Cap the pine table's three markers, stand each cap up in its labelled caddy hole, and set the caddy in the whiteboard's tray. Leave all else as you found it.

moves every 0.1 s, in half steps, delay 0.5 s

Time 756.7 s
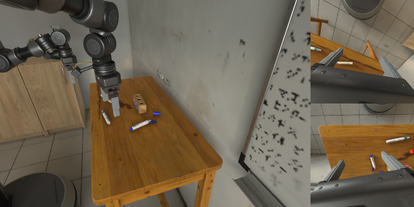C530 R457584383500600500450500587110e438489331 L383593474500600500449500586110e310562465

hold
B503500498
B511500492
B522500483
B533499474
R508506500 B542499467
B551498461
L504500498 B559498456
B563497452
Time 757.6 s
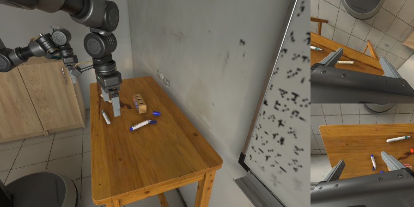C530 R458583382501600500451500587110e439489331 L386593474500600500451500587110e312562466

B567497449
B568497447
R500500498 B570496447
B568496448
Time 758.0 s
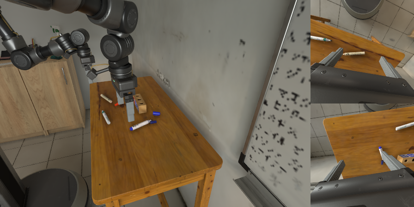C530 R471583375500600500459500591110e448489326 L407593473500600500458500591110e333562472

B564497453
B558497458
B551498461
B542498468
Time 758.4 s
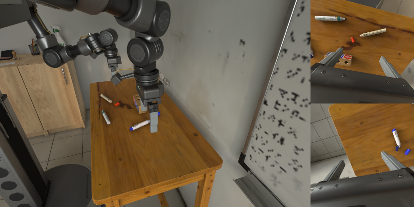C530 R491584363500600500473500596110e460489317 L442593469500600500472500596110e369562478

B532499477
R496496502 L494498502 B522499484
R496496504 B511499493
hold
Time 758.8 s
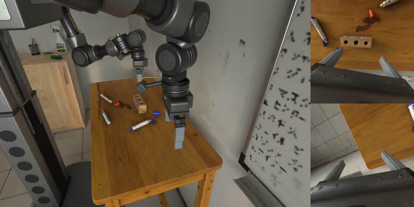C530 R510584345500600500489500599110e471489306 L480593458500600500488500599110e405562479

hold
hold
hold
hold
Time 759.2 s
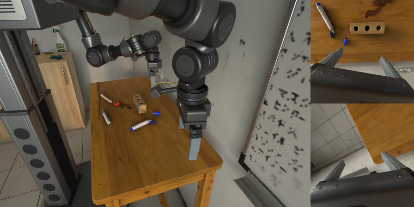C530 R518584337500600500495500600110e477489300 L494593452500600500494500600110e424562478

hold
hold
hold
B500500500
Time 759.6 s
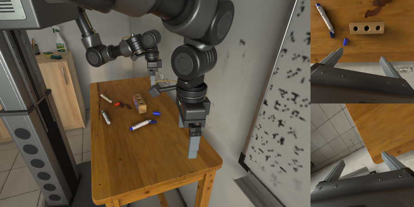C530 R517583338500600500495500600110e478489300 L493593452500600500494500600110e424562478

L508496494502508496500
L526488484504522488500
L548478468508540478500
L566466450514560468500
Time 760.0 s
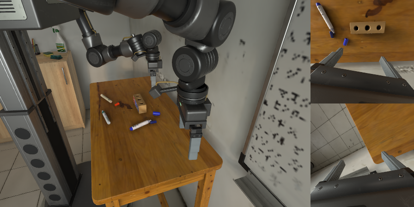C530 R518584337500600500495500600110e477489300 L494593452500600500494500600110e424562478

L580454426520582458500
L582444406526600452500
L575442384532618450500
L557446368540630450500
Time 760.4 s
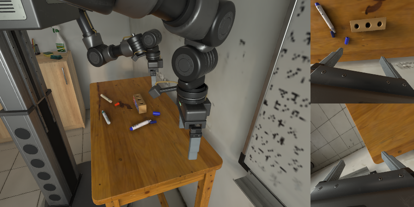C530 R517584337500600500495500600110e477489300 L497592450505600502503498600110e425562478

L529460362548640452500
L499484370554648456500
L472516394562648466500e580442524
L452546430570646476500e580436524
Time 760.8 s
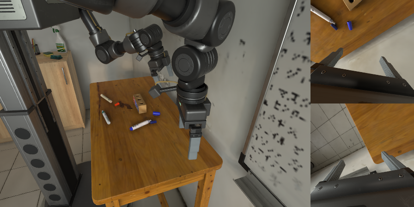C530 R517584337500600500495500600110e477489300 L510584438530595505546481587110e436558480

L442570476574634486500e574434522
L442586526576622496500e564438526
L446588566576608502500e556440524
L458578594570590508500e548444522
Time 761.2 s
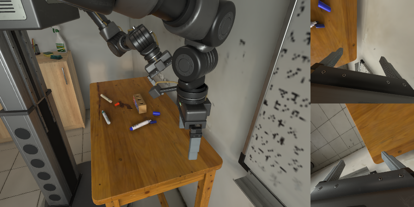C530 R517584337500600500495500600110e477489300 L516577410559580487580440498110e452550484

L470566608564572512500e540448518
L482548604554554514500e532456514
L490532588542538512500e524466510
L494518558526524508500e514478506
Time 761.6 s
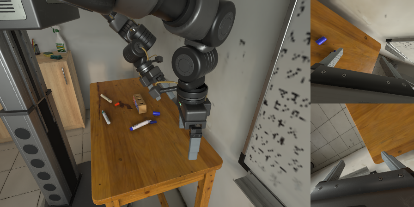C530 R517584337500600500495500600110e477489300 L506590407551583478533458416110e466537488

L496508530514512504500
hold
hold
hold
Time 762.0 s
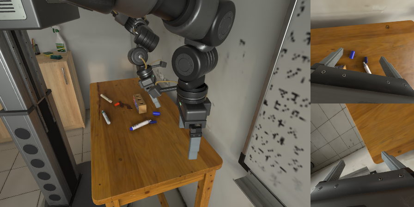C530 R517583337500600500495500600110e477489300 L501602426539592493492496400110e474527492

R492506516502494498460 L498516498498500508460
R480514536504486494460 L494538500498498518460
R460528568504478492460 L488562502498498530460
R444538596506474490500 L486572500498500532460
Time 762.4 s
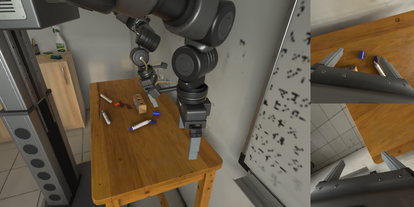C530 R517584337500600500495500600110e477489300 L500603432536593499484505401110e476524493

R433546616506472490500 L490554500498500524460
R429550622506474490500e516554548 L494528502498500512467
R427552624504476490460e522556562 L498508500
R425552624504478492460e522560574
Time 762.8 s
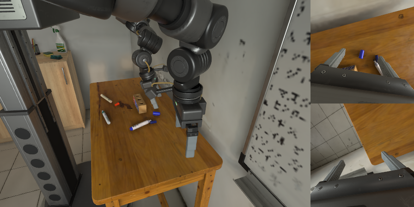C530 R516585340502600501491499600110e477490300 L500607431531595498484504401098e476525493

R427554626504480492460e518566584 L500500500500500500500
R429556622504480490500e512570592
R429560622504476488500e504574596
R431560616504474488500e496572596
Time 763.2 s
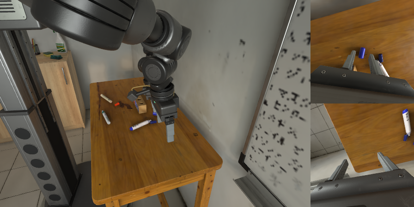C530 R503594364509599505472497596082e479499305 L498617432515599498484500401036e474528490

R440556600504474488500e488564582 L500498500
R456548576502476488500e484550562
R474532544502484492500e488530534
R488516520502492496500
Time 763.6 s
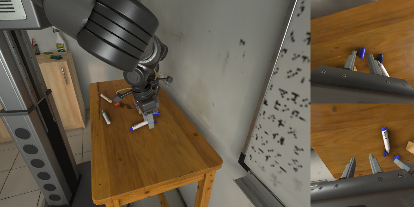C530 R488605388514599509458497591035e483512322 L498617432515599497484500401036e474528490

hold
hold
R500500500
hold
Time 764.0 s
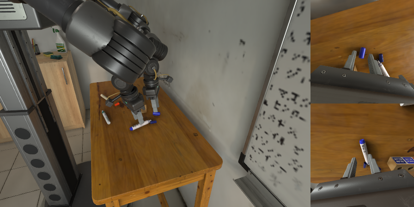C530 R478616406520597513443500582035e481524338 L498617432515599497484500401036e474528490

hold
R500508500 L500510500
R502520500 L500520500
R502532500 L498532500
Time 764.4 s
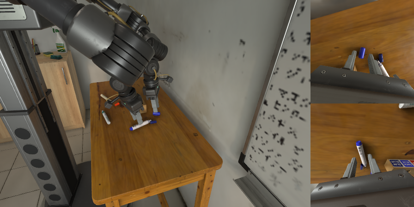C530 R477617407520597515442500581035e480526340 L498617432515599497484500401036e474528490

R502534500 L500534500
R500528500 L500528500
R498518500500500498466 L500518500500500500464
hold
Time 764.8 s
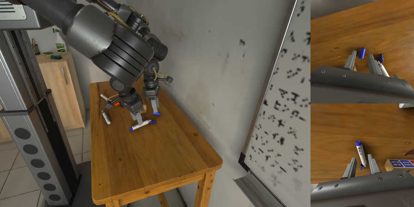C530 R477618407520597515442500581035e480526340 L498618432515599497484500401036e474528490

R500502500
hold
hold
R500500500
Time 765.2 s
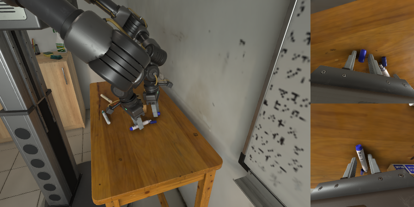C530 R478624407520597514442500581035e478529340 L498624432515599498484500401036e472530488

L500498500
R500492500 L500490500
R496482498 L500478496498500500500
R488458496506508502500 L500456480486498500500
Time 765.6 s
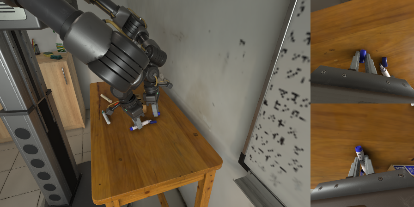C530 R477624407521597514442500581016e478530340 L498625432515599498484500401017e472531488

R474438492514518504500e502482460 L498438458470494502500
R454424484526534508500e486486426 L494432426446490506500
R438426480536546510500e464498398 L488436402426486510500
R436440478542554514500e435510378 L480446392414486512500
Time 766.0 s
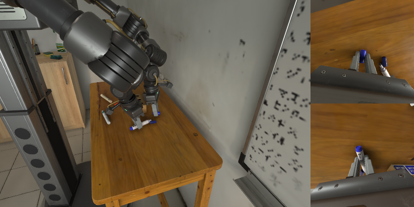C530 R477624407521597514442500581016e478530340 L498624431515599498484500401017e472531488

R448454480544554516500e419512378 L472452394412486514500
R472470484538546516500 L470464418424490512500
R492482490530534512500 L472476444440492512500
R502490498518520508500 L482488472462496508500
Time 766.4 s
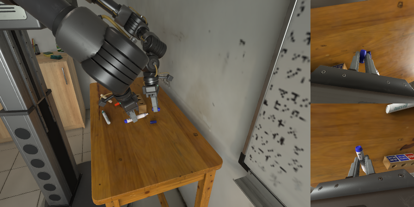C530 R473614406521596521452492587017e477527333 L497614424513597480488482402017e473529496

L492496488482498504500
R502500502
R502500500
L498502500500500500500
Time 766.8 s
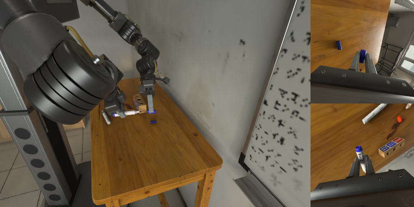C530 R463604402522590538485464592016e465529311 L492605405509574434500433425017e462539507

hold
hold
hold
L486500500500498500500
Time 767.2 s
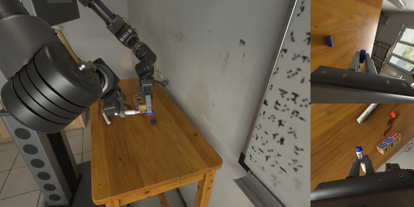C530 R463603402522587543495457590016e460529306 L490603401508562422504422438017e457543509

L472502498500496498500
L464502496
L468500496
L474500496
L480500496
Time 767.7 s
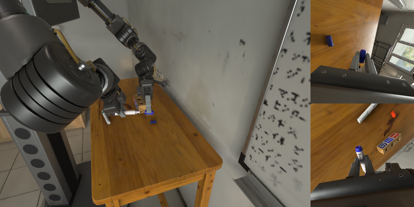C530 R463603402522587543495457590016e460529306 L490603401508562422504422438017e457543509

L486502498
L490500500
L492496504
L494492508
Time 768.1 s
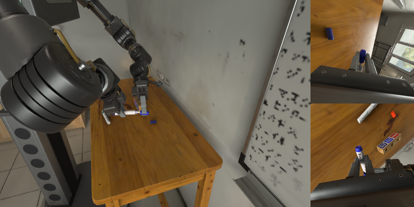C530 R463603402522587543495457590016e460529306 L484603400510562422504422438017e453545510

L494494508500500500500
R502502500500502500500 L494498504500496498500
L494500500500488490500
L494500498502480484500
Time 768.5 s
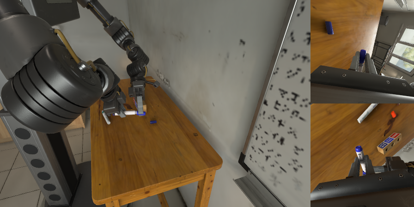C530 R463603402522587543495457590016e460529306 L481604400510562422504422438017e452546511

R500500498 L494498500502484488500
L498498500500490494500
hold
hold
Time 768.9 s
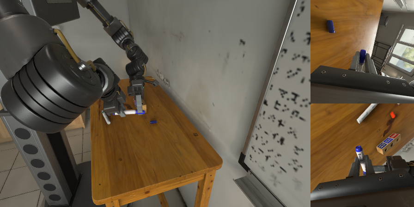C530 R463603402522587544494456590016e460529306 L480603401511562423504422438017e451546512

hold
R506500500500500498500 L492500500500502502500
R510500500500502496500 L486500500500504502500
R516500502500504494500 L482500498500506504500
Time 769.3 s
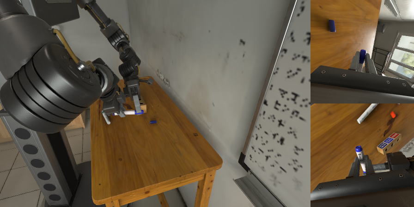C530 R463603402522587543495457590016e460529306 L480603401523562425504422438017e445550514

R522500500500504494500 L476500498
R524500500500504494500 L476500496500506504500
R526500500 L474500496
hold
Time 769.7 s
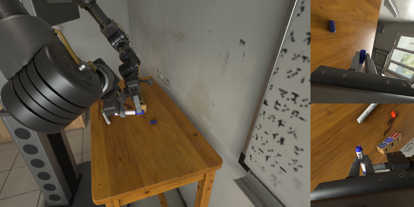C530 R463603402522587543495457590016e460529306 L480603401524561425505422438017e445550514

L474500496498506506500
hold
hold
R518500500 L480500496
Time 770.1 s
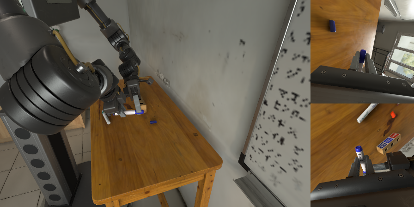C530 R463603402523587544494456590016e460529306 L480603401523562425504422437017e445550514

R512500498500504498500 L484500496500504504500
R508500498 L490500498500502502500
R506500498498502500500 L494500498500500502500
R504500500
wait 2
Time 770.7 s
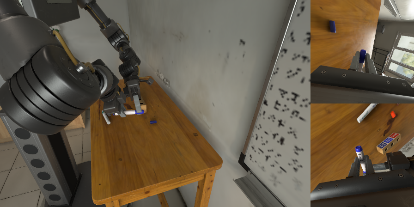C530 R464603402523587544494456590016e459529306 L480603401523561425504422438017e445550514

L496500500500500500500
hold
hold
R504500500500502498516
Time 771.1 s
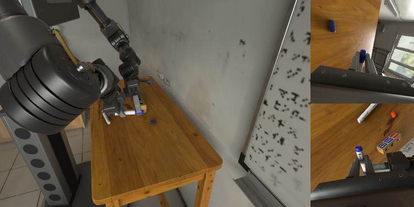C530 R463603402522587543494457590016e460529306 L480603401523561425504422438017e445550514

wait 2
L500500500
R498498498
R498490496
R494478488 L500498504498502494500
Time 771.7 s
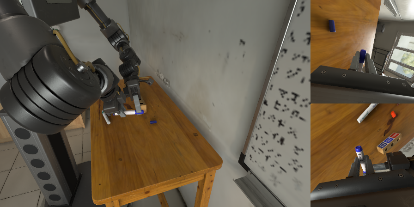C530 R464603402523587543495457590020e460529306 L479603401523561424504422438017e445550514

R490460480 L500492508496504482500
R488454476 L500482526494508462500
R488454478 L498468548490514438500
R490468484 L498456580488514418500
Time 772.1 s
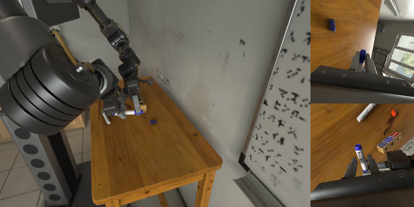C530 R464602401524587543495457590032e459529306 L479603401523561424504422438017e445550514

R494482494 L494446608488512408500
L493442628492506402500
L493444638496500400500
L491452634500492400500
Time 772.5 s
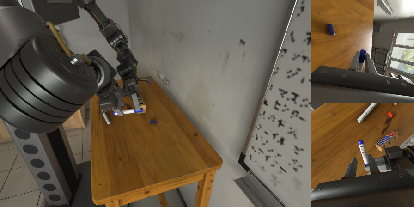C530 R462595398524587543495457590032e460526303 L479601404529555422489421440017e442550517

R500500498 L493464624502486402500
L492478600504482410500
L496490574504482424500
L496498544504484446500
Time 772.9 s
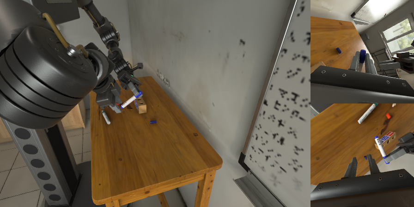C530 R461592396524587543495457590032e461523301 L478591425548526416441439447017e428548535

L498500520502490468500
L500500506
hold
hold
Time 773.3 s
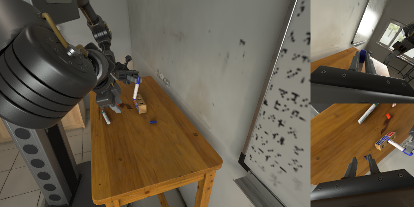C530 R461592396524587543495457590032e461523301 L477585445560497420422479442017e414546545

hold
L500504498
L498508496
L498516496
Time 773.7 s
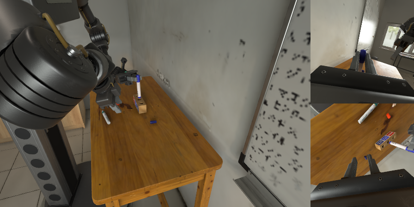C530 R461592396524587543495457590032e461523301 L477584451563482425424501436017e410549541

L498524498
L500538500
L500550500
L500544500
L500532500
L500514500
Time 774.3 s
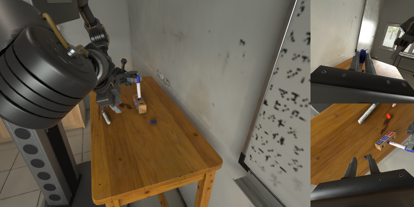C530 R461592396524587543495457590032e461523301 L476586450563482425423501436017e409550540

hold
L500500500
hold
hold
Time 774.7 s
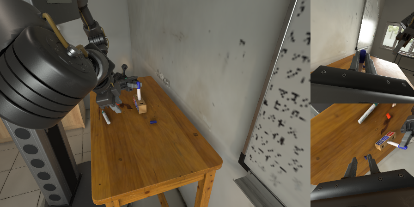C530 R461592396524587543495457590032e461523301 L476594450563481425423501436017e408554535

hold
R502502502498498502500 L500500500500500500515
R508506506492496504500e546484534 L498500500
R526518516484492506500e586470576 L494502508
R546530526476488510500e604464610 L488504516500500502500
R572546538468486512500e605464636 L474506526498500506500
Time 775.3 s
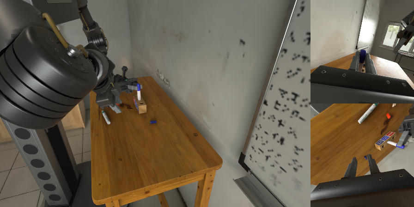C530 R461592396524587543495457590032e461523301 L476596450563482425423501436017e408554533

R588556548464484514500e589470648 L462508528496502516500
R594562552466484514500 L454510516490504538500
R592562552468484514500 L458510500486506558500
R582560546470486514500 L462510482480506576500e492470546
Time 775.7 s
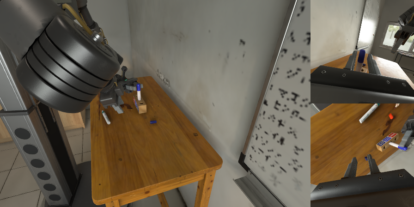C530 R464594398520590539493462592032e468520307 L476596451563482425423501436032e408554533

R570558538472486514500 L466512472478502584500e498472540
R552550526476488512500 L468514466478498588500
R534536516482490510500 L464516462478492590500
R516520506488494506500 L464516460478486590500
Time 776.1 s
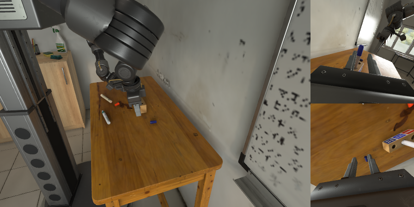C530 R481605407508598519485482597032e485515333 L469598455565489424424485437032e404552539

R506508502 L460518456480480590500
L462518454482474586500
L462520452484470584500
L462522454484464584500
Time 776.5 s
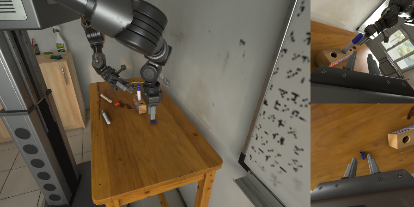C530 R493616414497600502477497597032e489516358 L462600450563515424445438443032e402547546

L462522456486460582500
L462522458490454580500e500530454
L464522458492450576500
L466522460494444576500
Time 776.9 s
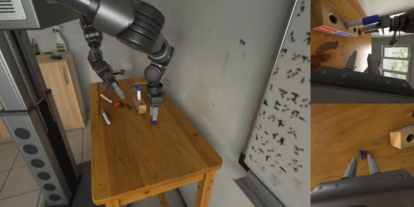C530 R494618415495600499475500597032e488516365 L456603443558538428492415448032e400547546

L468522462498442572500
L470522468500438570500
R500500500 L472524472504434566500
L476522480508430562500
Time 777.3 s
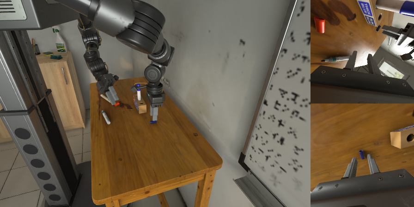C530 R494618415495600499475500597032e488516365 L447608433546564439557426465032e398552539

L478520484510430558500
L482518490510438548500
L486516494510450536500
L492508498506470520500
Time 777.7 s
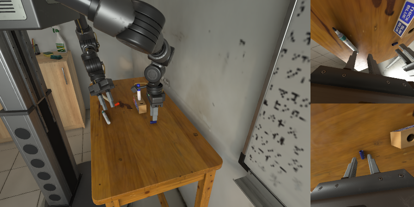C530 R494618414495600499475500597032e488516365 L442612426534580451590457492032e397559526

L498504500504486510500
hold
hold
hold
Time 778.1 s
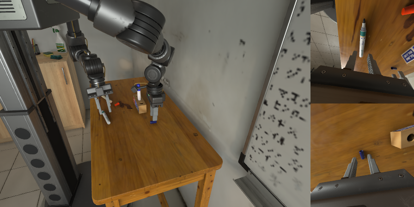C530 R494618414495600499475500597032e488516365 L437616423517594470593495537032e386564507

R500510500 L502508500500498500500
R500520500 L504520502
R500532502 L506532502
R502534502 L504534502
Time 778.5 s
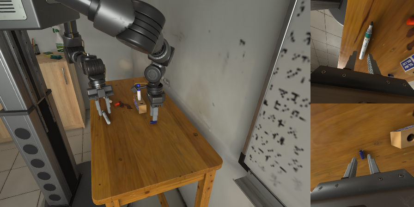C530 R494618415495600499475500597032e488516365 L437617423513596474589501546032e383565500

R500530500 L502528500
R500518500500500500468 L500518500500500500468
hold
R500502500
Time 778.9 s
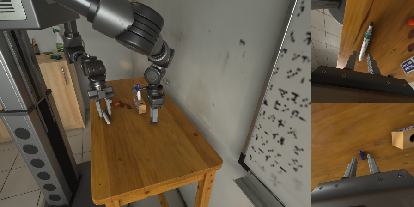C530 R494620414495600499475500597032e487517365 L437619423513596474588501547032e384565500

hold
hold
hold
R500500500
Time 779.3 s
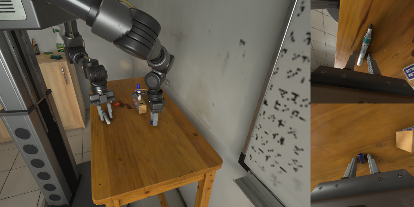C530 R494625415495600499475500597032e485520367 L437624423513596474588501547032e384565500

R500492500 L500490498
R498482502502498500500 L500478498500504498500
R488460508510494502500e518474472 L500462494502518492500
R474442518520488506500 L500452490504536486500
R454430530536476512500 L502454484508558478500
R436428542552466516500 L500466478510576472500
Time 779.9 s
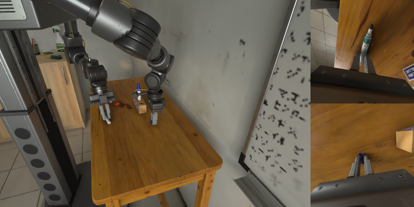C530 R494625415495600499475500597013e485521367 L437624423513596474588501547014e384565500

R420432550566460516500 L502480476514584468500
R412440552574460514500 L502486474514588466500
R410454546576462510500e460536400 L504492476516588466500
R414466536576464506500 L506494480516588466500
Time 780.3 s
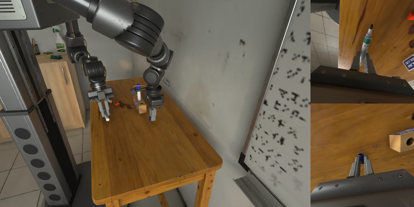C530 R492618416494600504472494596013e488517362 L438618422515595474593496537014e387565502

R430476524566472502500 L510496484518588466500
R450486512552480500500 L514494492518584466500
R474494506530488498500 L516494496516572470500
R490500502514494500500 L516494502514558476500
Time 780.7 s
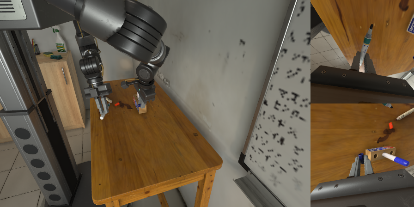C530 R478606425480590538453457577013e487517343 L438613418520594472596475484014e405565507

L510496502510536486500
L504498502504518492500
hold
hold
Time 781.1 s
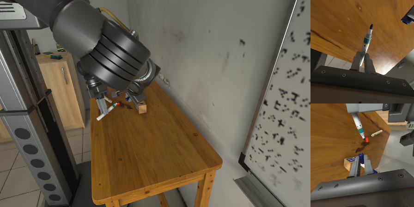C530 R464600430468566568442430541013e478524329 L440612415525592470562461433014e426560508

L500500500
hold
hold
R490504496
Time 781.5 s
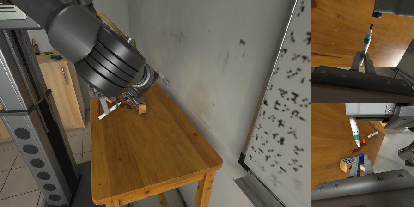C530 R463600431466562571441428535013e476526328 L442611415527591469536460416014e435556508

R482510492
R476514488
R478512488
R482510490
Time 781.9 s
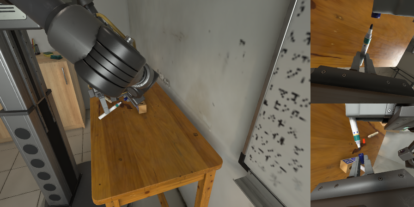C530 R463600431466562571441428535013e476526328 L442611415528591468535460415014e437556508

R486508494
R490506496
R492504496
R496498492
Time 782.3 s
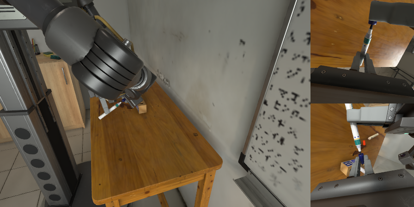C530 R461601430466562571441428535013e475527327 L442611415528591468535460416014e437556508

R500494490
R498496490
R498500492502504500500
R496502496508512496500
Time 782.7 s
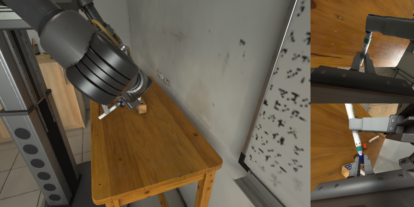C530 R458603428466562571441428535013e473528325 L442611415528591468535460416014e437556508

R498502498514518492500
R498500498512516492500
hold
hold
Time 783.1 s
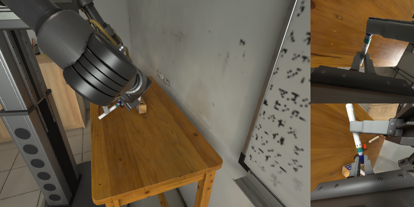C530 R457603427466562571440428535013e473528324 L442610415528590468534459415014e437556508

hold
R496502498500498502500e508496502 L504498504
R492504494498496502500 L508496506502498498500
R488506492 L510494508502498496500
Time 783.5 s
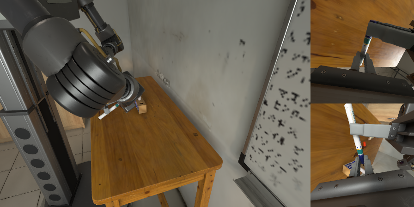C530 R457603426474559577441428536013e467531318 L442611415528591468535459416014e437556508

R484508490496496502500 L514494510502496494500
R484510488 L516494510
R484510488
hold
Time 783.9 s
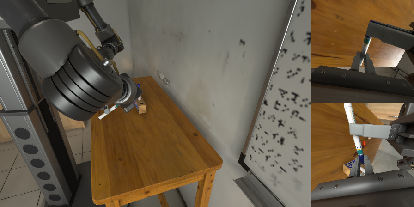C530 R457603426477558578441428536013e466531318 L442611415528591468535459415014e436556508

R482510488494494504500
hold
hold
R486508490496496502500 L512496508
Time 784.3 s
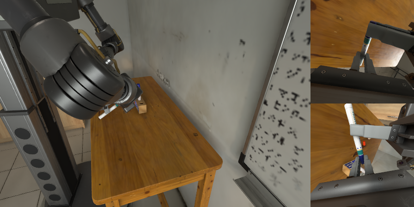C530 R457603426476558578441428535013e467531318 L442611415528590468534459415014e437556508

R490506492498498502500 L508498504502496498500
R492504494 L506498502502498498500
R496502496498500502500 L504498502502498500500
L504498502
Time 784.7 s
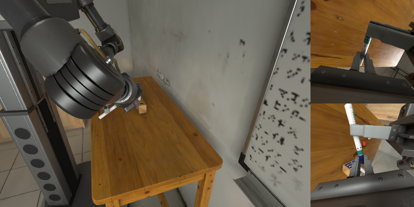C530 R457603426476558578441428535013e467531318 L442610415528590468534459415014e437556509

hold
hold
L504498502500498498517
hold
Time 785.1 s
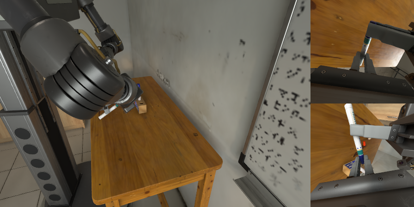C530 R457603426476558578441428535013e467531318 L442611415528591468535459415014e436556508

hold
hold
L498498500
L496492502
R500498502502500498500 L494484506
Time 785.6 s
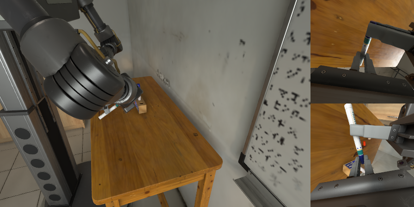C530 R457603426476558578441428536013e467531318 L442611415528591469535460415017e436557508

R504494504508498492500 L488466510
R510484510518496482500 L484452514
R526464522532494464500 L484452516
R542442534546492448500 L488460516
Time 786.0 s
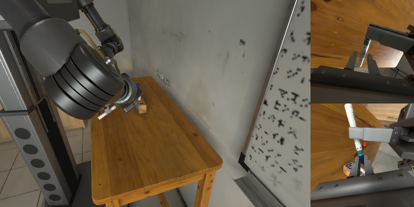C530 R456603426476558578441428536013e467531318 L443610415529590469535460416031e437556508

R560426546554494436500 L494476510
R572422554556498430500e488516508 L498488504
R576430556554504424500e486524520
R568444550548510426500e482534530
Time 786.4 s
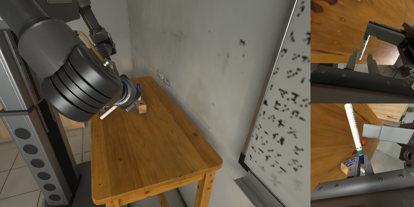C530 R458602427479554581435430529013e466532317 L440603418528591468535459416031e426560510

R550466538540512434500
R532482524530512448500
R516496510518508468500
R506500504510504486500
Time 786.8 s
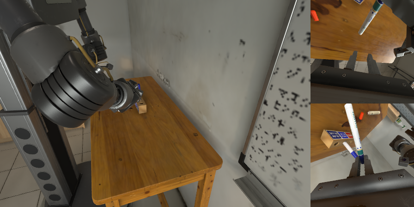C530 R469588436494529595409459507013e463534316 L439599419529591469535460416031e412563509

hold
hold
hold
hold
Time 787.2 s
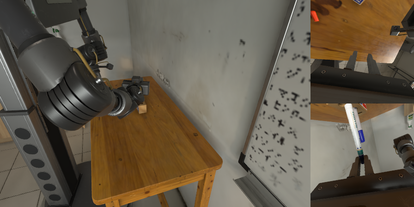C530 R479581443507505600400497508013e460540322 L439599419529590469535460416031e412563509

R500502500
R498506498500500498500
R498514498
R498524500
R500540500
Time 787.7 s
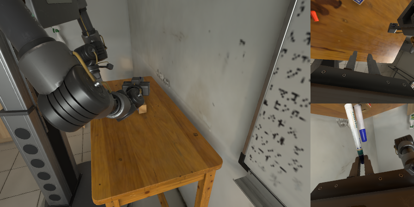C530 R479582443508502600400500508013e458542323 L439599419529590469535460416031e412563509

R498550500
R498544500
R500530500
R500516500
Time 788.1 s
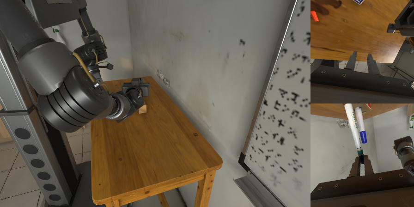C530 R479583443508502600400501508013e458543323 L439599419529590469535460416031e412563509

R500506500
hold
hold
R500500500500500500516 L508500506506500500495
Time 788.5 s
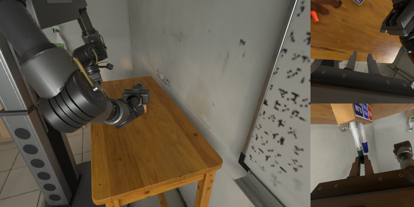C530 R479592443508502600400501508013e455546327 L439599419529590469535460416031e412563509

L518502516512500500500
R500500492 L540506536524498502500
R498498480498500500500 L564510558534496502500
R498498458496500500500 L586520576542494502500
R496498436490500498504 L596526584544494502500
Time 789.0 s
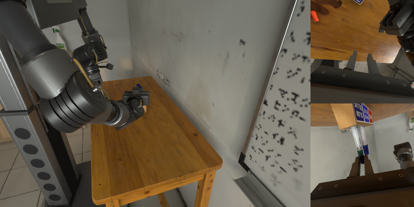C530 R479593443508502600400501508013e454547328 L439599419529590469535460416031e412563509

R494502416472496496500e524440418 L586530574540494502500
R492506400452492494500e540410406 L566528558532496502500
R490514388434486490500e552386408 L536518532520498500500
R485524380422482488500e552380424 L514508514510498500500
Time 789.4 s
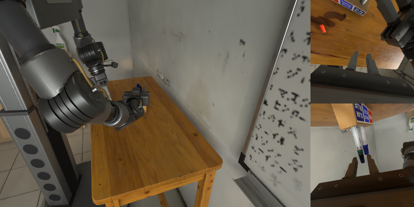C530 R478593441508502600400501508029e454547327 L446600425528594481536472411026e399566501

R485532376416478488500 L502504504
R485538374414476490500
R487542384414474492500
R492542394414472494500e576430546
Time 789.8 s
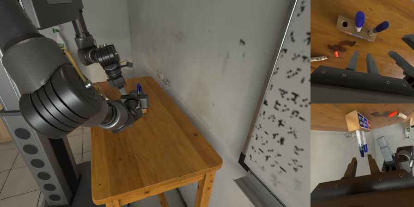C530 R477593426507519598400504506033e458536313 L462606439527596507539496408026e406566497

R496538420426476496500e578450570
R500528446442480498500
R500518472464488500500
R500508488482494500500
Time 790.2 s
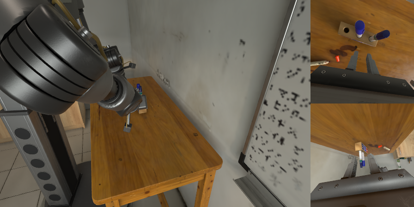C530 R475599403499565576401510489033e467515301 L464607441527596512540500408026e409566497

R498504496
hold
hold
hold
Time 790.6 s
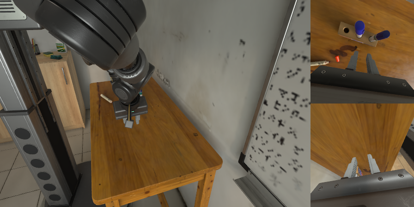C530 R473606387492593536404503471033e479505310 L464607441527596512540500408026e409566497

hold
hold
B499500504
B497500516
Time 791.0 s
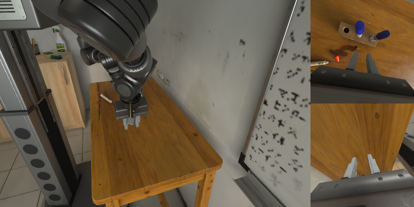C530 R473607385491595529405501468033e482504314 L464607441527596512540500408026e409566497

B493500533
L498498504 B489500549
R498498504 B486499560
R498498504 B485499569
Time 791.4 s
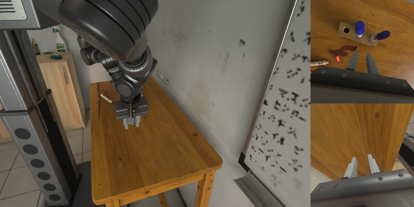C530 R473607385491595529405501468033e482504314 L464607441527596511540500408026e409566497

B485499571
B485499569
B486499562
B489499550
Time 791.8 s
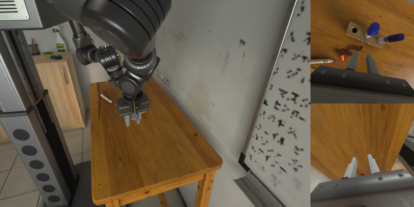C530 R474607390489595528407501463033e488504322 L461607445526596513546500411026e400566498

B492500535
B495500519
R502502496
L504500498
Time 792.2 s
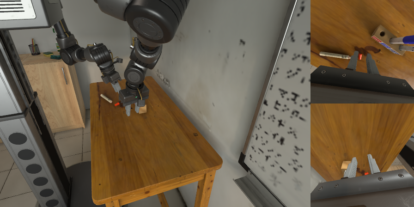C530 R471607411483595525418501443033e500504345 L446607462522596519565500424026e377566499

hold
hold
L498500500
hold
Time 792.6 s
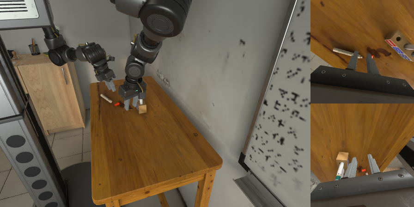C530 R468607420481595523425501434033e504504358 L437607468520596521573500431026e365566498

hold
hold
R492498516 L510512484
R484496534 L518524466
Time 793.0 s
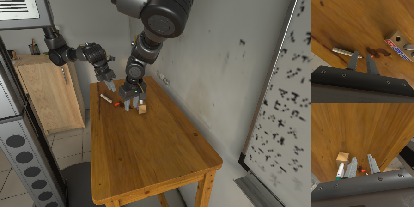C530 R468607420480595523425501434033e504504358 L438607468520596521573500431026e365566497

R476496552 L528542448
R476500556 L530550444
R480502544 L524542458
R490504522 L512524478500500500500
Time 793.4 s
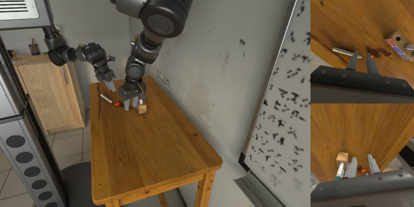C530 R468607420481595523425501434033e504504358 L438607467520596521573500431026e365566497

hold
hold
R498498500
hold
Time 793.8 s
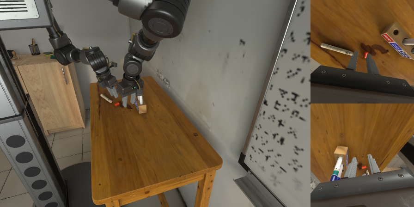C530 R464606428481595523425501434033e504506366 L442614459520596521573500431026e375565497

hold
L500510500
L498520500
L496530502
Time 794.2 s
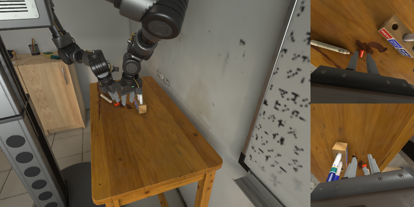C530 R463607431481595523425501434033e503507369 L444617456520596522573500431026e379564497

L496534502500502500500
L498528502
L500518500500500500475
hold
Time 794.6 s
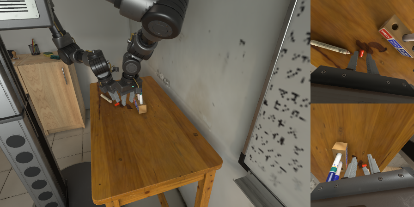C530 R463607431481595523425501434033e503507369 L444618456520596521573500431026e379564497

hold
hold
hold
L500490502
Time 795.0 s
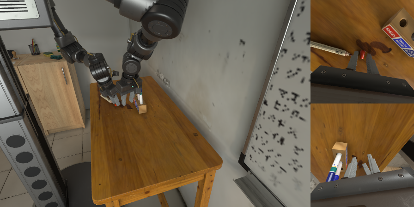C530 R463607431481595523425501434033e503507369 L443623457520595522572500431026e382563500

R498500502 L498476508498500498500
R486502514 L496452526490494490500
R470504532 L492436548478488480500
R444506564e484520580 L490430578464478466500
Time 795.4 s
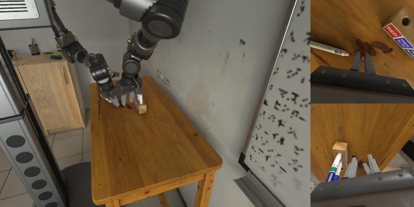C530 R463607431481595523425501434033e503507369 L443624456520596521573500431013e382563500

R422510590 L484434602452472458500
R404514610 L484442612444472456500
R397516616 L484452608442474460500
R397520614e429538632 L488460590444476464500e388430610
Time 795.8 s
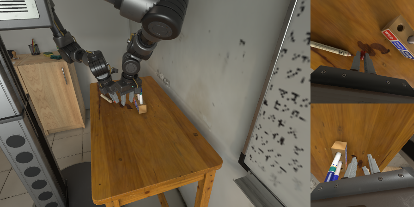C530 R462607432480595523425501434033e503508370 L443618459523596518574494433013e378563501

R402526606e421534622 L492468574448480468500
R418530590 L494476552454484474500
R436528570 L496484534462488480500
R462520542 L498492514476494488500
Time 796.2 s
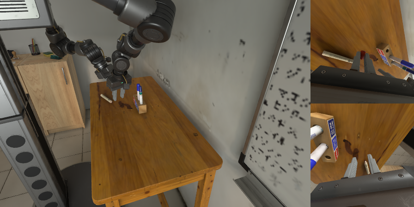C530 R447609450480595523425500434033e498514388 L440607478546589494578457454013e357559522

R482512520 L502496504488496494500
L502498498
hold
hold
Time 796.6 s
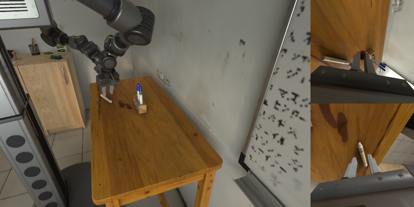C530 R430614468480595523425500434033e484521412 L439601490562574476572433480013e338547539

hold
hold
R500510500
R502520498
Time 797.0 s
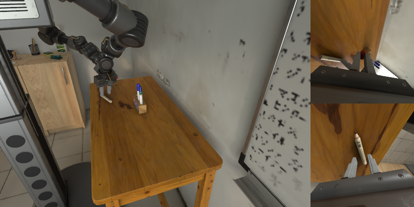C530 R425617474481595523425501434033e478524417 L439600492567568470568428491013e334545540

R500532498
R500534500498498500500 L500500500
R498530500
R500518500500500500468
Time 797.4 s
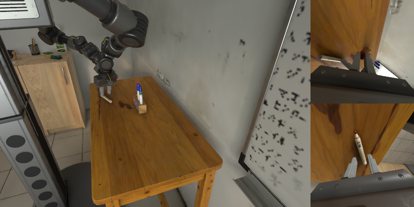C530 R425617474481595523425501434033e478524417 L439600492567568470568428491013e334545540

R500508498
hold
hold
R500500500
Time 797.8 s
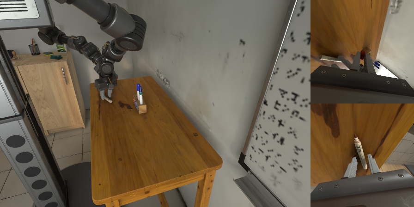C530 R425623474480595522425500433033e476527416 L439600492567568470569428490013e334545540

hold
R500498500
R502492500
R506480500500502500500
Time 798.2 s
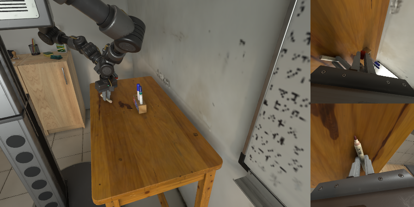C530 R425624474480595522425500434014e475528416 L439600492567568470569428490013e334545540

R522464504496512504500e524476500
R540452506492528510500e534470492
R564452510486548520500e538474478
R582462510482566526500e536482468 L502500498
R600474510476576528500 L508500482
R606482510474580528500 L514498460
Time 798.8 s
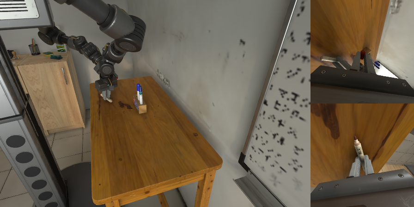C530 R426623474480595523425500434014e476527416 L439600492567568470569428490013e334545540

R608488510472582528500 L528494424
R602490506472582528500 L540494392
R586492500470580528500 L553494374
R570490494470578526500 L557498370
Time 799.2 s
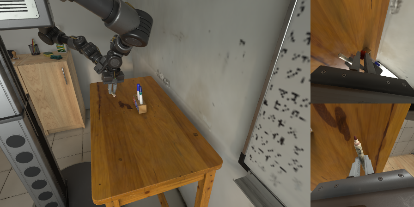C530 R434615475477595521413490452014e482522412 L439600493567568470568428490013e334545540

R546490490472566522500 L558500392
R526492490478550518500 L550504422
R510496494486530510500 L532504460
R502498498494514504500 L514504482
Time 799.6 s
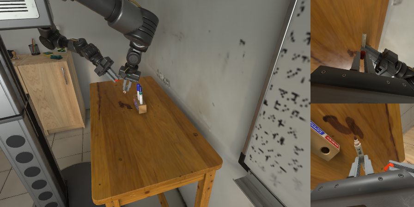C530 R457611477469593519407466514014e486521408 L444599480567568470568428491013e339552532

L504502498
R498500500500500500500
R500500500 L500500500
hold
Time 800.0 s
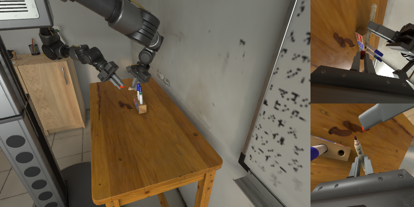C530 R467610475462591518430459559014e486521408 L454600459567568470569428490013e350562513

hold
L506504508498500502500
L514506514498498502500
L518510520
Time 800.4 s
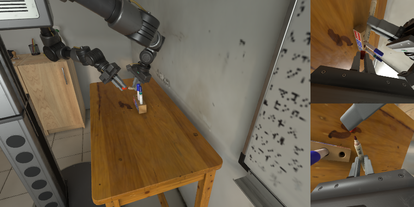C530 R468609475462591518435460564014e486522408 L456600456567568470569428490013e352563511

L518512518
L512510514
L506506510
L498498508
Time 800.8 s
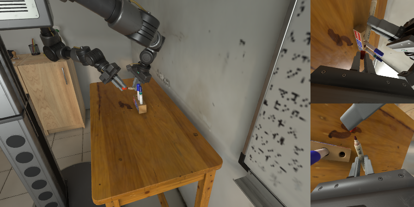C530 R468609475462591518435460564014e486522408 L456600456567568470569428491013e352563511

L496494510
L496494508498502500500
L500498508496504500500
L504500506490512502500
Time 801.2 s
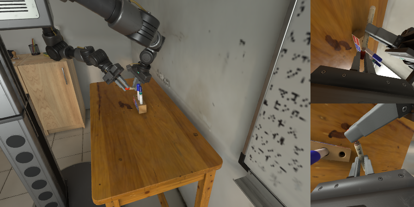C530 R468609475462591518435460564014e486522408 L460602460567568470569428492013e355563513

L504502504484518502500
L502502502486514502500
hold
hold
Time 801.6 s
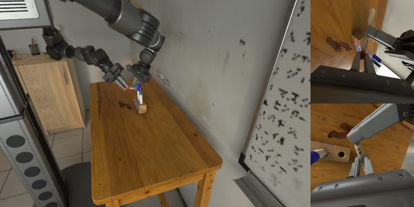C530 R467609475462590518435459564014e486522408 L460602461567568469569428492013e355562514

hold
hold
R498498496 L502502504
R496496492498498502500 L506502508502498500500
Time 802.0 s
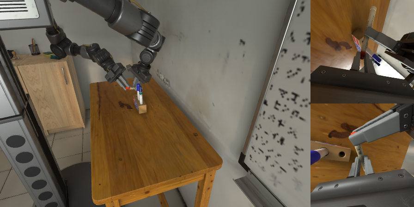C530 R468609475462591518435460564014e486522408 L460602462563566459569428491013e359560520

R494494490 L506504512
R490494486496498504500 L508506516504496500500
L508508518
R490496486494498506500 L510510518506494500500
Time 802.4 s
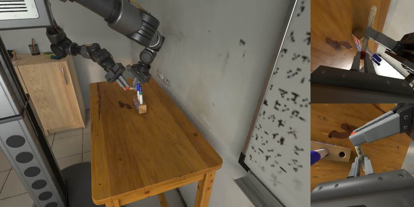C530 R468609475462591518435460564014e486522408 L460602462562565457569428492013e359560520

L510508518
hold
R490494488
hold
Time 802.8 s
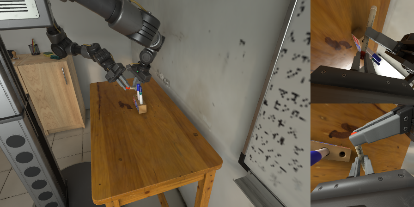C530 R468609475462591519435460564014e486522407 L460602462562565456569428492013e359560521

hold
R494498492496498504500 L506506514504496502500
R496500496498498502500 L504504510502496502500
R498500498 L502502506502498500500
R500502500500500500500 L500500502500498500500
hold
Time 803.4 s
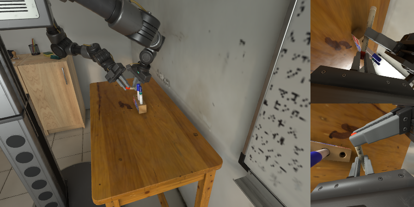C530 R468609475462591518435460564014e486522407 L460602462562565457569428491013e359560520

L500500500500500500500
R502500500
hold
hold
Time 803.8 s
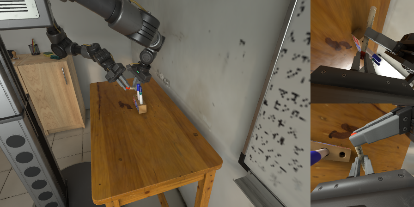C530 R468609475462591518435460564014e486522407 L460602462562565457569428491013e359560521

R500500500500500500517
hold
hold
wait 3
R502496498
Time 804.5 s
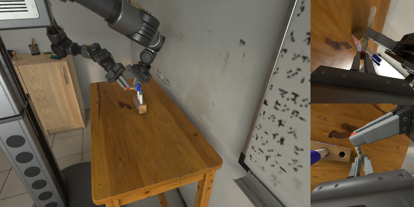C530 R468609475461590518435459564014e486522408 L460602462562565457569428492013e359560521

R504488498
R514472498e518480494 L500496500494498502500
R528456498e526466494 L502490498484492504500
R550448504 L510474498466486508500
R568454514 L520454498444478514500
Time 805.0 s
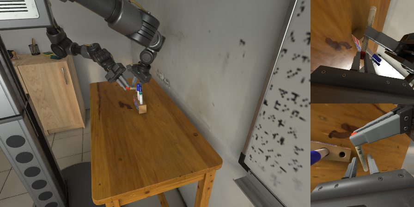C530 R468609475461590518435459564031e486522408 L460602462562565457569428492013e359560521

R572468524 L530436500428472520500
R562486526 L538426502420472526500
R542496520 L542426502416476530500
R520500510 L540438500414480532500
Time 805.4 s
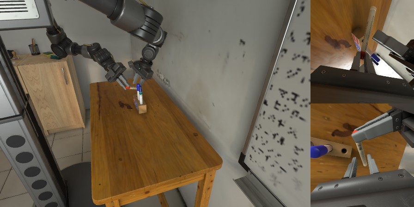C530 R472603474462591518435459564031e489518407 L460601462562563454571429499013e359560521

L532456498420484532500
R502500498 L522476498434488530500
L514490500454494522500
L506498500474498512500
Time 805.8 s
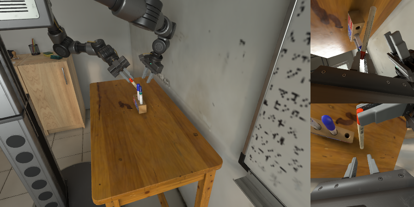C530 R484598479461590518435459564031e489510414 L467589462564547439576450541013e361560521

hold
hold
L500500498500500500500
hold
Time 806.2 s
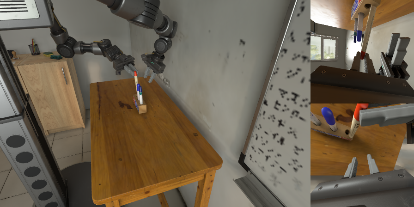C530 R486598479461590518435459564031e487509418 L472581462563527427577493564013e367560520

hold
hold
L498502500
L498506498
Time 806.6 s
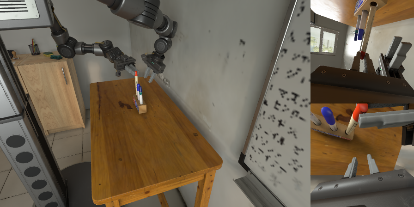C530 R486598479461590518435459564031e487509418 L473581462562524425577501564013e368560519

L498514498
R500500500 L500524498
L500540500
L500550500
L500544500
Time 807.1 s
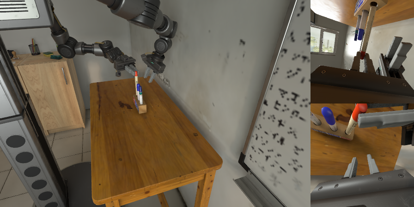C530 R486598479461590518435459564031e487509418 L473582462562524425577501564013e368560519

L500530500
L500516500
hold
hold
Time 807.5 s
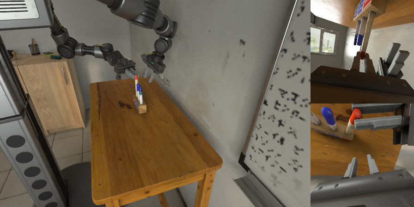C530 R486598479461590518435459564031e487509418 L473587461562523425577501564013e368561518

R502494492502498498532 L498500500500500500515
R506486480506494496500
R516474456512486494500 L492498506
R522462434518478490500 L486494518
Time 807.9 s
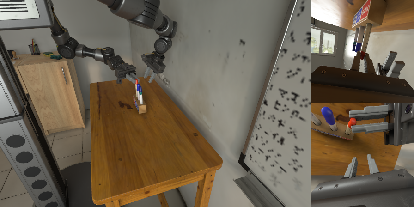C530 R486598479461590518435459564031e487509418 L473593461562523425577501564013e369561517

R524456408524470486500 L470488542
R520458388528466482500 L456484562
R513470370532460478500e541490316 L448488578
R503484362534454474500 L452494578
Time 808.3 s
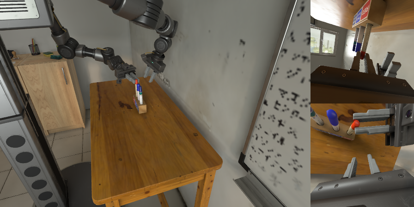C530 R487596477463591519433459562040e490509414 L472593462562523425577501564021e369561517

R489512368536450470500 L470498554
R479540378538446464500 L486502528
R468572416538444462500
R458594454536446460500 L500500502
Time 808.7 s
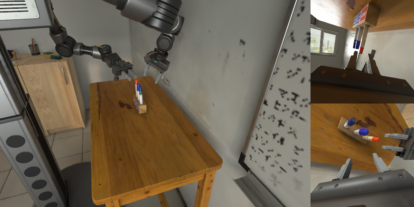C530 R491590462467591525420459544063e501508388 L468591469562524425577501564028e364559522

R456596496530456464500
R466578520520468472500
R480550524512482484500
R490524516506492492500
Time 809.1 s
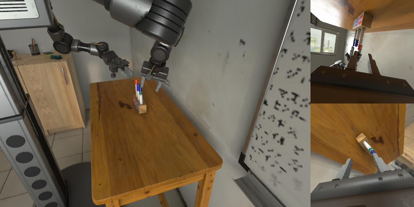C530 R489592434477589539403475501063e501509353 L461590480562523425577501564028e358556529

hold
L500500498
hold
hold
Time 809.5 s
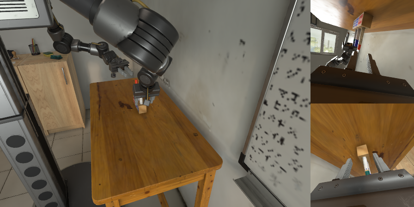C530 R482608432483586549404497473063e493520343 L461590480562523425577501564028e358556529

hold
hold
R498510508e504502512
R494522514
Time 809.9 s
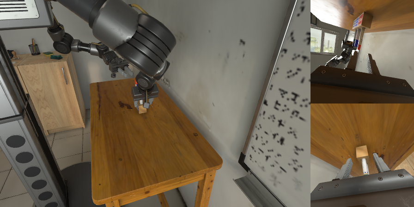C530 R481611434485585550405501470063e492522344 L461590480562523425577501564028e358556529

R492536524
R490540526
R492534522500500502500
R494522512500500502460
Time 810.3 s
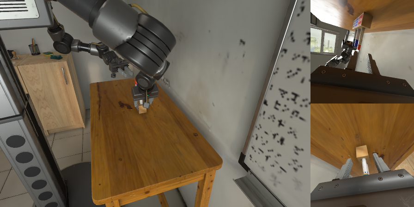C530 R481611434485585550405501470063e492522344 L461590480562523425577501564028e358556529

R498510506500500500460
R500502502500500498460
R500500500500500500460
R500498500500500500460
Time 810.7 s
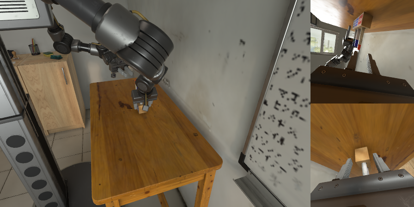C530 R480617439485585550405501470063e491526349 L461590480562523425577501564028e358556529

hold
hold
R498492496
R496480490500498500500
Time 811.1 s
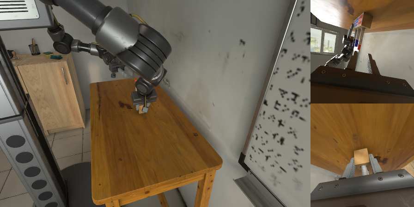C530 R479619440484585550405500470040e490528351 L461590480562523425577501564028e358556529

R490460472500494500500
R488446448502486500500
R490444420502468498500
R496450400502446494500
R510460388500426492500e526426458
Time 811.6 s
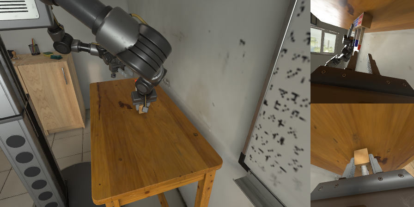C530 R479619440484585550405500470040e491528351 L461590480562523425577501564028e358556529

R521468380500414492500e528424474
R537476374498410492500e528426486
R547482368496410490500e526436498
R561486362494410488500e524440504
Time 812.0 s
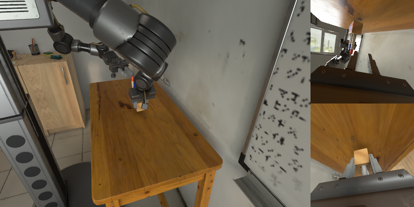C530 R477612433482585549407501464040e493521342 L461590480562523425577501564028e358556529

R569490360494412488500e524448514
R577494362492412490500e522452522
R585498366492414490500e520460526
R593500368490414488500e518466528
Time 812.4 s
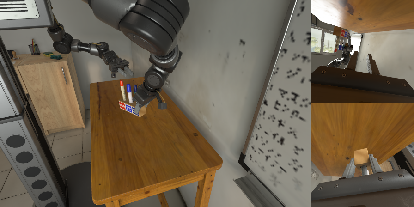C530 R481604408463587533441506419040e497507336 L461590480562523425577501564028e358556529

R599504370488416486500
R605508378486416486500e508494522
R613512383486414486500e502510514
R620514391484412486500e496524506
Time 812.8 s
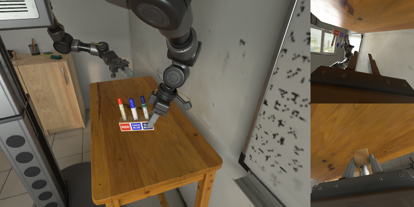C530 R493602381459591506496505400040e502497337 L461590480562523425577501564028e358556529

R626518401482410484500e492530500
R628522417480412484500e490536502
R630524431480410482500e494534504
R630526451478412482500e490536506
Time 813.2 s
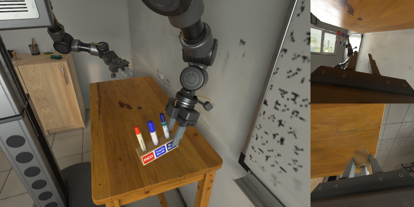C530 R511603357472594479550496414040e504492341 L461590480562523425577501564028e358556529

R626526469478414482500e490540510
R610524488480426484500e488542510
R584518498484442486500
R550510502490466490500
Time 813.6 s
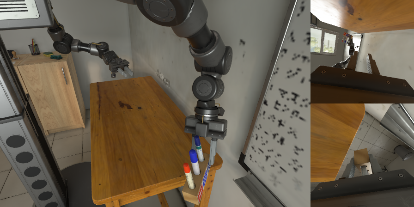C530 R534607337499592460588482457040e503497341 L461590480562523425577501564028e358556529

R524504502494484494500
hold
hold
R502498500
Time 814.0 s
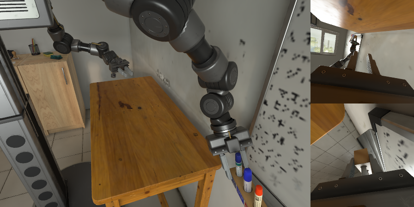C530 R558612330532584457595470512040e501504343 L461590480562523425577501564028e358556529

R502498500498498500500
hold
hold
R500500500
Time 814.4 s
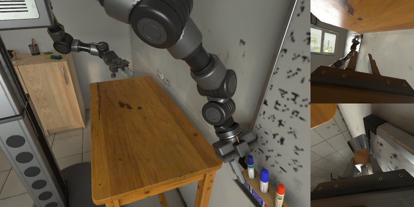C530 R564614331542581459590467528040e500507344 L461590480562523425577501564028e358556529

R502502498498502498500
R502506498
R500510498
R498510498
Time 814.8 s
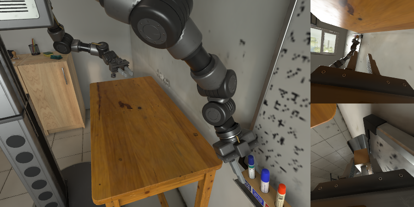C530 R565614330542581459590468529040e500507344 L461590480562523425577501564028e358556529

R498510500
R500510500
R500512500
R498512500
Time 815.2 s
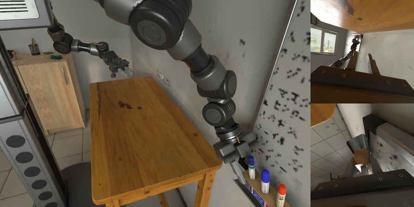C530 R565614330542580458590467528040e500508346 L461590480562523425577501564028e358556529

R500510502
R500508500
R500508500
R498508500
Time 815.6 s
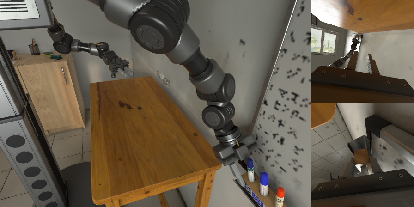C530 R565617330542580458590467528040e499511347 L461590480562523425577501564028e358556529

R500498500
hold
R500498500
hold
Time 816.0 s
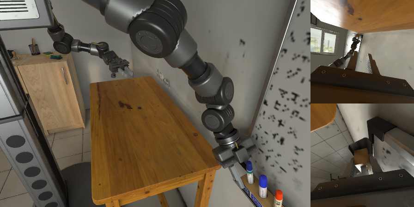C530 R565619330542580458590467528040e499513349 L461590480562523425577501564028e358556529

hold
hold
R500498500498500500510
R500500500500500500505
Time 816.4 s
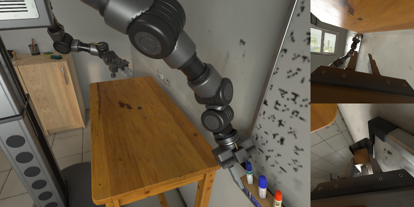C530 R565619330542580458590467528040e498514349 L461590480562523425577501564028e358556529

R500500500500500500509
hold
hold
hold
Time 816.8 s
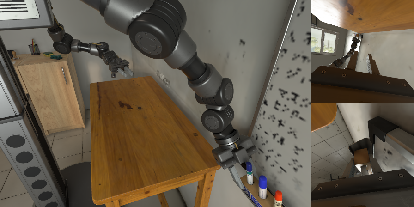C530 R565619330542580458590467528040e498514349 L461590480562523425577501564028e358556529

R498500500500500500505
R498498502
R498496502
R494488506
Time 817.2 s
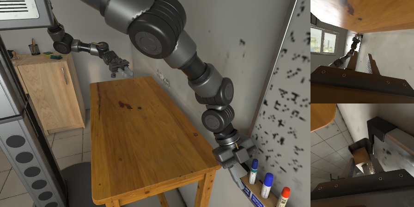C530 R565619330542580458590467528046e498514349 L461590480562523425577501564028e358556529

R488478510
R480466516
R472456520500500500524
R452448516
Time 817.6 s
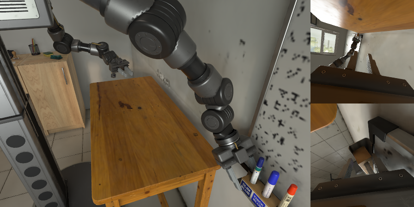C530 R565619330542580458590467529056e499514349 L461590480562523425577501564028e358556529

R428444504
R406446492e484450412
R396448486e472464408
R406456484e474472428
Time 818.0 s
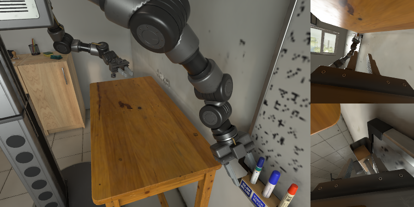C530 R563616332542580458590467529056e500509346 L461590480562523425577501564028e358556529

R430468488e482478452
R460484492
R484494496
hold
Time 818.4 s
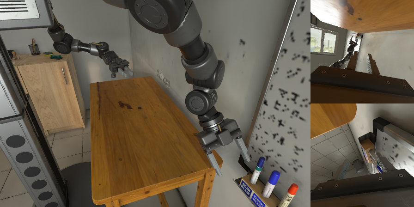C530 R550605334543580458590467529080e500497333 L461590480562523425577501564028e358556529

R500500500
hold
R498500500
hold
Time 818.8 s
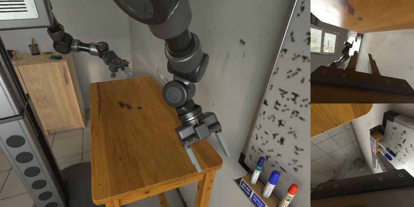C530 R536599331543580458590467529080e496493322 L461590480562523425577501564028e358556529

hold
hold
hold
hold
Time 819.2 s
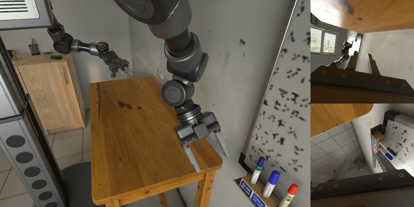C530 R536599331542580458590467529080e496493322 L461590480562523425577501564028e358556529

hold
hold
hold
hold
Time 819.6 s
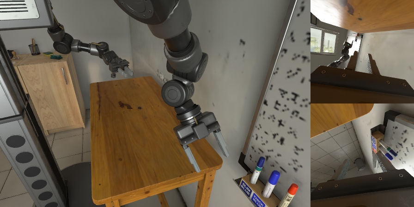C530 R535599331542580458590467528080e496493322 L461590480562523425577501564028e358556529

hold
hold
hold
hold
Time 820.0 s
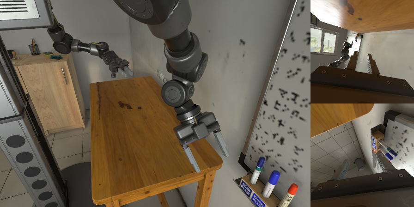C530 R535599331542580458590467528080e496493322 L461590480562523425577501564028e358556529

done
